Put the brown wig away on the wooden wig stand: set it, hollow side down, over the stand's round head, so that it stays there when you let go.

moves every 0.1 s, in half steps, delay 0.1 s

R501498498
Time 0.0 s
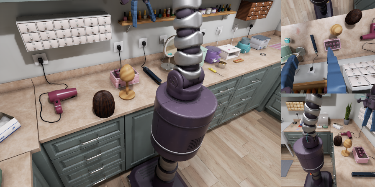C538 R497576518499600500412499453116e526487469

R498498492
R492500482
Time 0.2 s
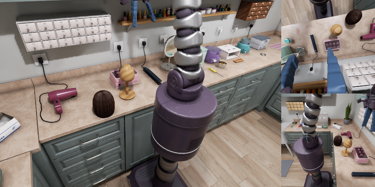C538 R497576518499600500412499453116e526488469

R480506466
R466516447
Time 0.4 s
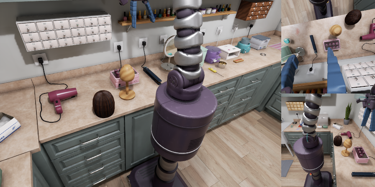C538 R495576516499600500412499453116e526487467

R454524431499498502500
R449528423498498503500
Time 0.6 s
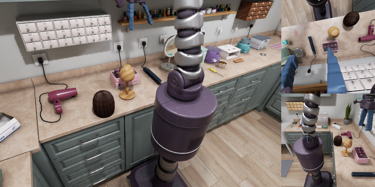C538 R491579509499600500412499453116e523487464

R447530418497498505500
R448534421496496507500
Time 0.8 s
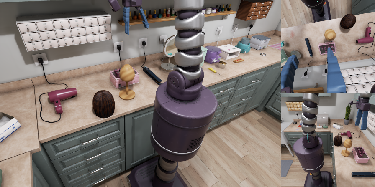C538 R485583501498600499412498452116e521487459

R449536423496494507500
R450542422494494506500
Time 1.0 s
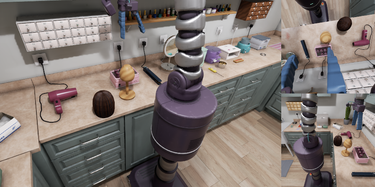C538 R479587492496600498413496450116e518488454

R448542425493494508500
R451546424493496508500
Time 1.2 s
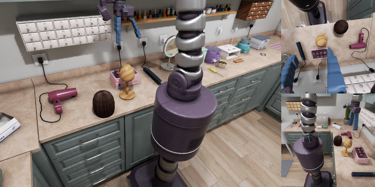C538 R473592484495600497415494448116e515489450

R450550426494494510500
R451550427494494510500
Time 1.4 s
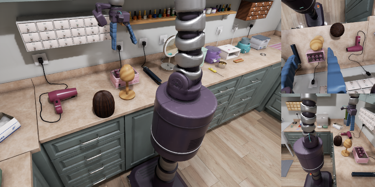C538 R467597476492600494416490447116e512491447

R453554428494494510500
R454556431495494509500
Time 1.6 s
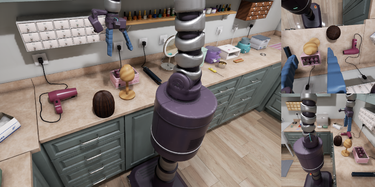C538 R462603469490599492417487445116e510493445

R457560433495494509500
R458564435495494509500
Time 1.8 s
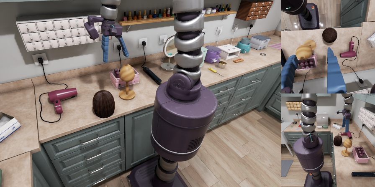C538 R456610461487599490419484444116e506496444

R460566436495494509500
R461568442497494510500e463540493
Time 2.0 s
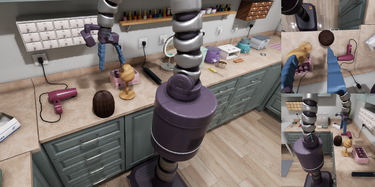C538 R451618455485598488421481442116e502500443

R467574445497496510500
R471578449
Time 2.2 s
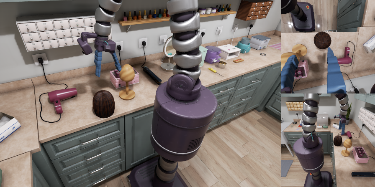C538 R447626448483598486422479441116e497505442

R472578459500498504500
R477572467
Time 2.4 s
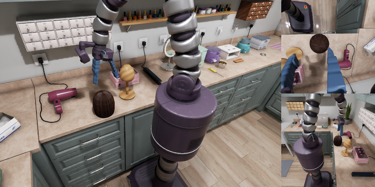C538 R443635443483597485423477440116e492510442

R489558475
R494538485
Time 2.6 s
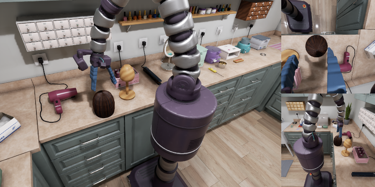C538 R441643440483597485423477440116e486516442

R499518493
hold
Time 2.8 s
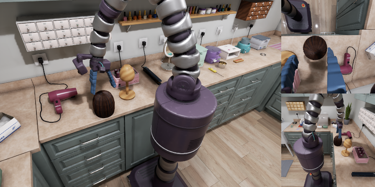C538 R440647439482597485423477440116e484519442

hold
hold
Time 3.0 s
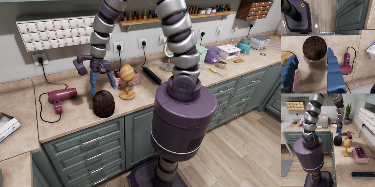C538 R440647439482597486423477440116e483520442

hold
R503496499
R504494500
hold
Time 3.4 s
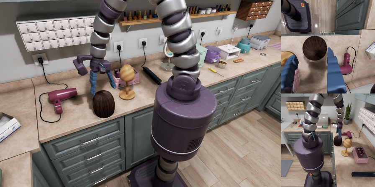C538 R440647439481597486423476440116e484520442

hold
hold
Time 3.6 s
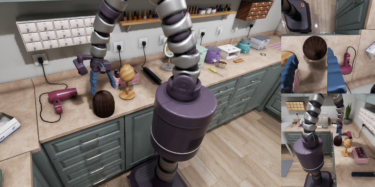C538 R440647439481597486423476440116e484520442

R499508497
R497522496
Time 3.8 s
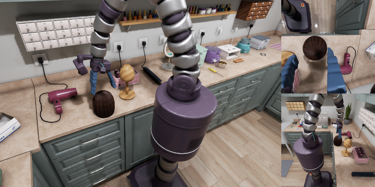C538 R440647439481597486423476440116e484520442

R497540496
R502550497499500502500
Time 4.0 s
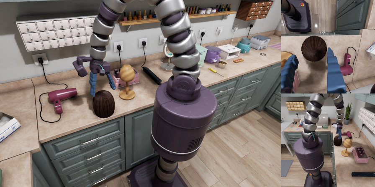C538 R439651439481597486423476440116e482522443

R504550497
R504540497
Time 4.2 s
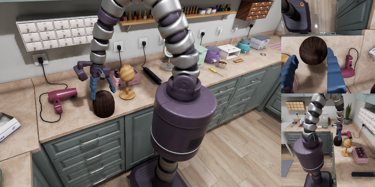C538 R439657438482597485423476440116e479526445

R504532497
R504524497
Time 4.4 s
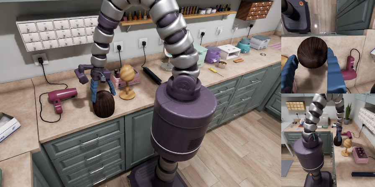C538 R439662438481597485423476440116e478530447

R502512501
hold
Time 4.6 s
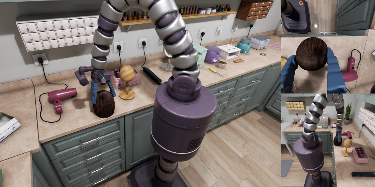C538 R439663438481597485423476440116e477532448

R502502501499500502490
R500500500498500503490
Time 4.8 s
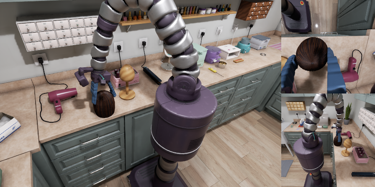C538 R439664438482597486423478440116e476533446

R500500500498500503484
hold
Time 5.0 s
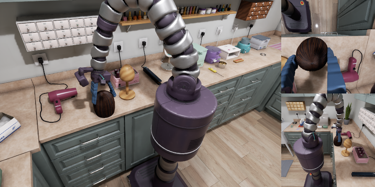C538 R439664438483597486423478440115e476533446

hold
hold
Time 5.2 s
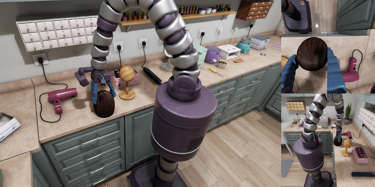C538 R440664439483598486423478440113e475533446

hold
hold
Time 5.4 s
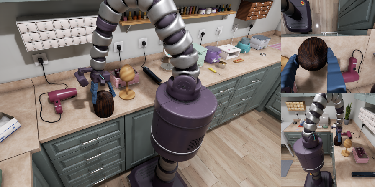C538 R439664438483598487423479440110e475533445

hold
R499490497497500505490
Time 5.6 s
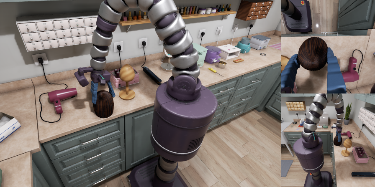C538 R439664439483598487423479440108e475533445

R499476497497500505490
R503452499497500505490
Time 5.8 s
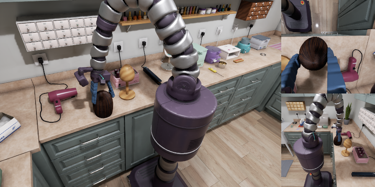C538 R439663438482598486423478440106e475532445

R505430503498500503490
R508410507498502499490
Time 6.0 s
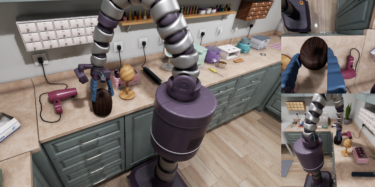C538 R439657438481597486424476440103e478529446

R509396509498502499490e541426472
R512392516500500500490e546428475
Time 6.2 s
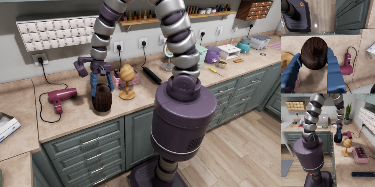C538 R440647439480597486423476441100e483522444

R518394521501500498490e549434482
R527396529499500497490e551438490
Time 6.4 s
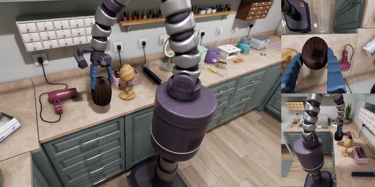C538 R441636441480597486423475441098e488514441

R531400535499502497500e552444497
R535406545e550450505
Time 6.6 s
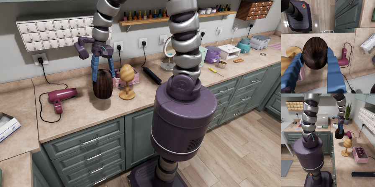C538 R444625445480597486423475441095e495507439

R540412552499502497490
R549422559500502496490
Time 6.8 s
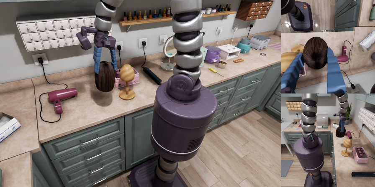C538 R448615450480597486422476442093e501501440

R555434565500504496490
R559444572502504497490
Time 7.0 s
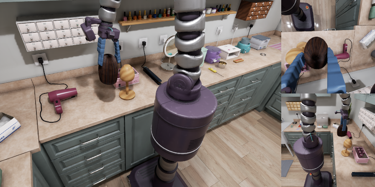C538 R453607456481597487421477443090e507497442

R565454577502504497490
R564468582502504497493
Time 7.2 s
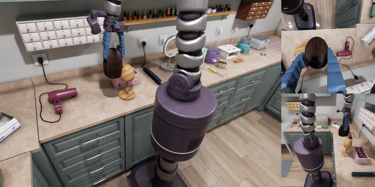C538 R459602464481597487420477444088e513494445

R567480581
R561492571500502496500
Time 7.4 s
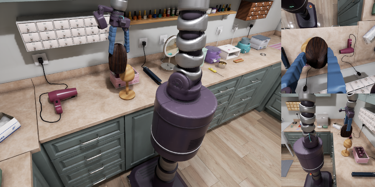C538 R466599474481597488419477445086e518492450

R551500560502504497494
R537504541
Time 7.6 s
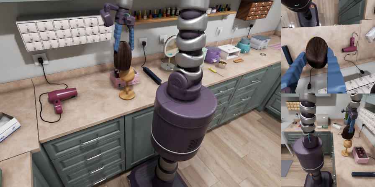C538 R472599481481597487419478446085e523492456

R523502524
R511498509502500497506
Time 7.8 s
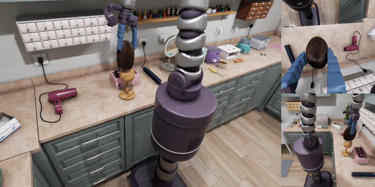C538 R475600485482598488418478447084e525493459

hold
R501496498501500498507
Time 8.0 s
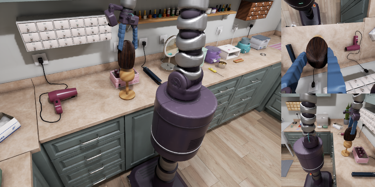C538 R476600486483598489418479447083e525493459

hold
hold
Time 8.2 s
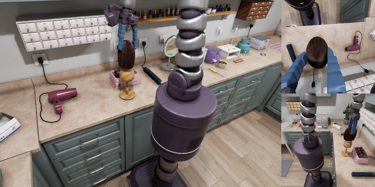C538 R476600486483598489418480446083e524493459

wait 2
R503498499500500500508
R504498497
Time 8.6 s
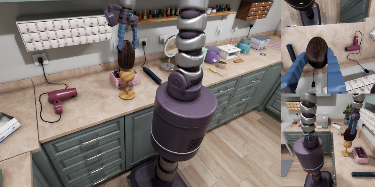C538 R476600486483598489418480447083e524493459

R502496497
hold
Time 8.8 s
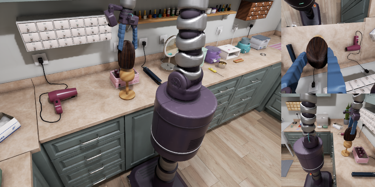C538 R476600486483598489418480447083e525493459

hold
hold
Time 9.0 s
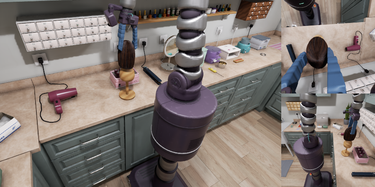C538 R476600486483598489418480447083e524493459

R504508497
R504518493503500499500
R504524493
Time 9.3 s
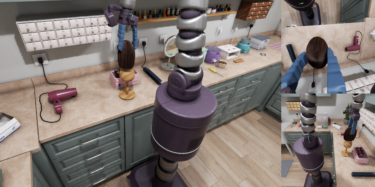C538 R476601486483598489418480446083e524493459

R503522495
R502518497501500498500
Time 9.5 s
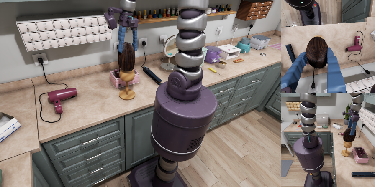C538 R476604485483598490418481446083e524494459

R501514498
R501512498
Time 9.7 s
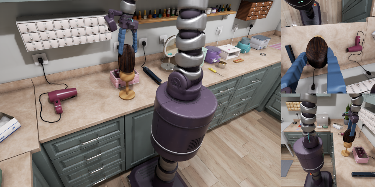C538 R476606485484598490418481446083e523495459

R499512497499500502510
R497510498
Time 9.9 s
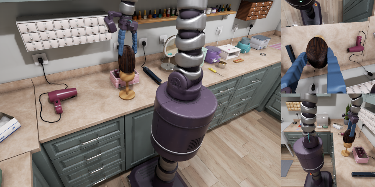C538 R476608485485598490418482446083e522496459

R497508498500500500503
R497508498
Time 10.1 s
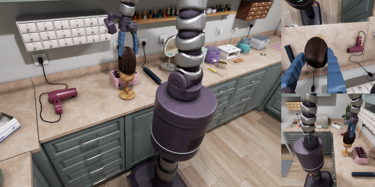C538 R476609485484598490418481446093e521497460

R497508496
R499508497499500502493
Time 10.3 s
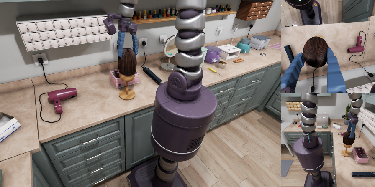C538 R475610485485598490418482446093e520497460

hold
hold
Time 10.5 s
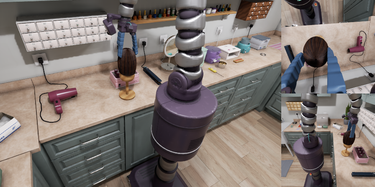C538 R475610485485598490417482446094e520497460

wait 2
R497512496499500502510
R496518495499500502505
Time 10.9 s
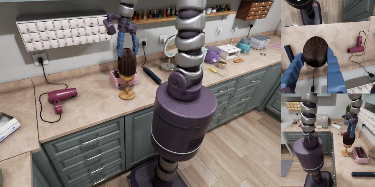C538 R475610485485598490418482446094e520497460

R495522497
R497514496499500502503
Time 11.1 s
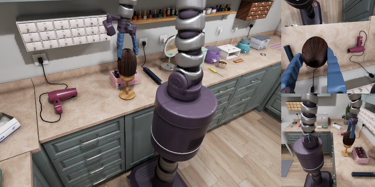C538 R474612485485598490417482446099e519498461

R498510495
R498510495
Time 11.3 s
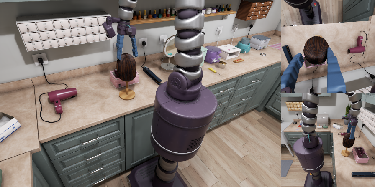C538 R474614485485598490418482446100e518499462

hold
hold
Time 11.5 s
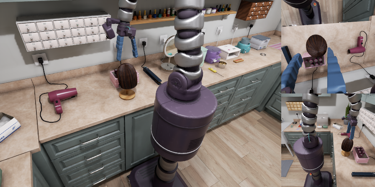C538 R473616484485598490418482446102e518500462

hold
hold
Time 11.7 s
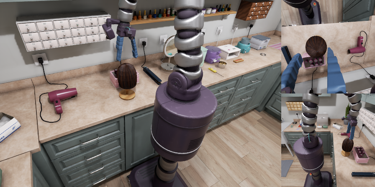C538 R473616484485598490418482446102e518500462

hold
hold
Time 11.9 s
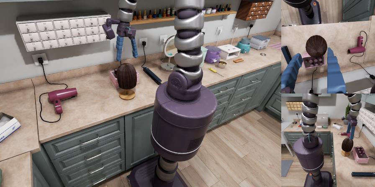C538 R473616484485598490418481446102e518500462

R502486497500500500514
R502470497
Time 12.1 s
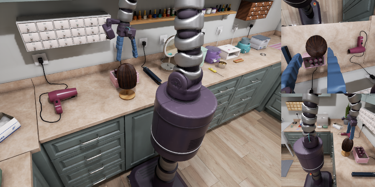C538 R473616484485598490418481446102e518500462

R503448490e508474473
R505430482
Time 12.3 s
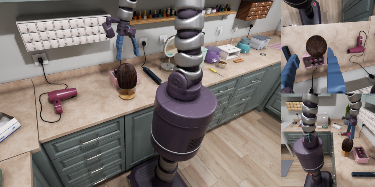C538 R473613484484598490418482446116e519498461

R512426470500500500500
R517434461
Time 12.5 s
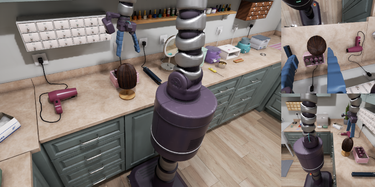C538 R474606482484598490418482446116e520495456

R519456462
R513478473
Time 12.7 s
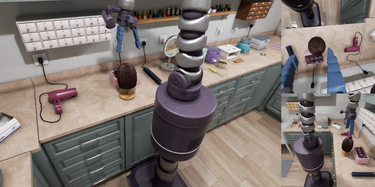C538 R475599478484598491418481446116e524491450

R508490486
hold
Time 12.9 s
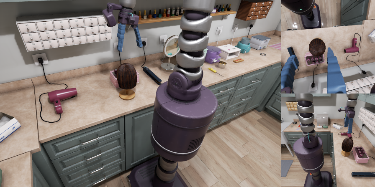C538 R477596475484598491418481447116e526489448

hold
hold
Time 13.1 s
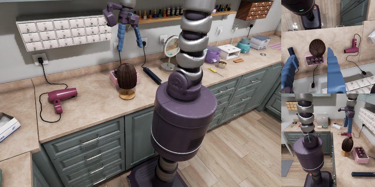C538 R477596475484598490418481446116e526489448

hold
hold
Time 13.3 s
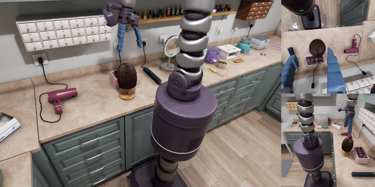C538 R477596475484598490418481446116e526489448

hold
hold
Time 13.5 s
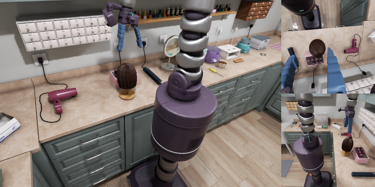C538 R477596475484598490418481446116e526489448

hold
hold
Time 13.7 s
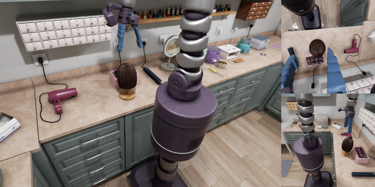C538 R477596475484598490418481446116e526489448

hold
hold
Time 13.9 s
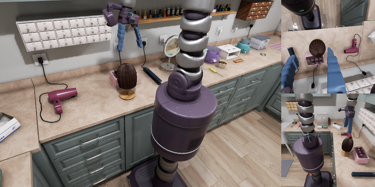C538 R477596475484598490418481446116e526489448

done
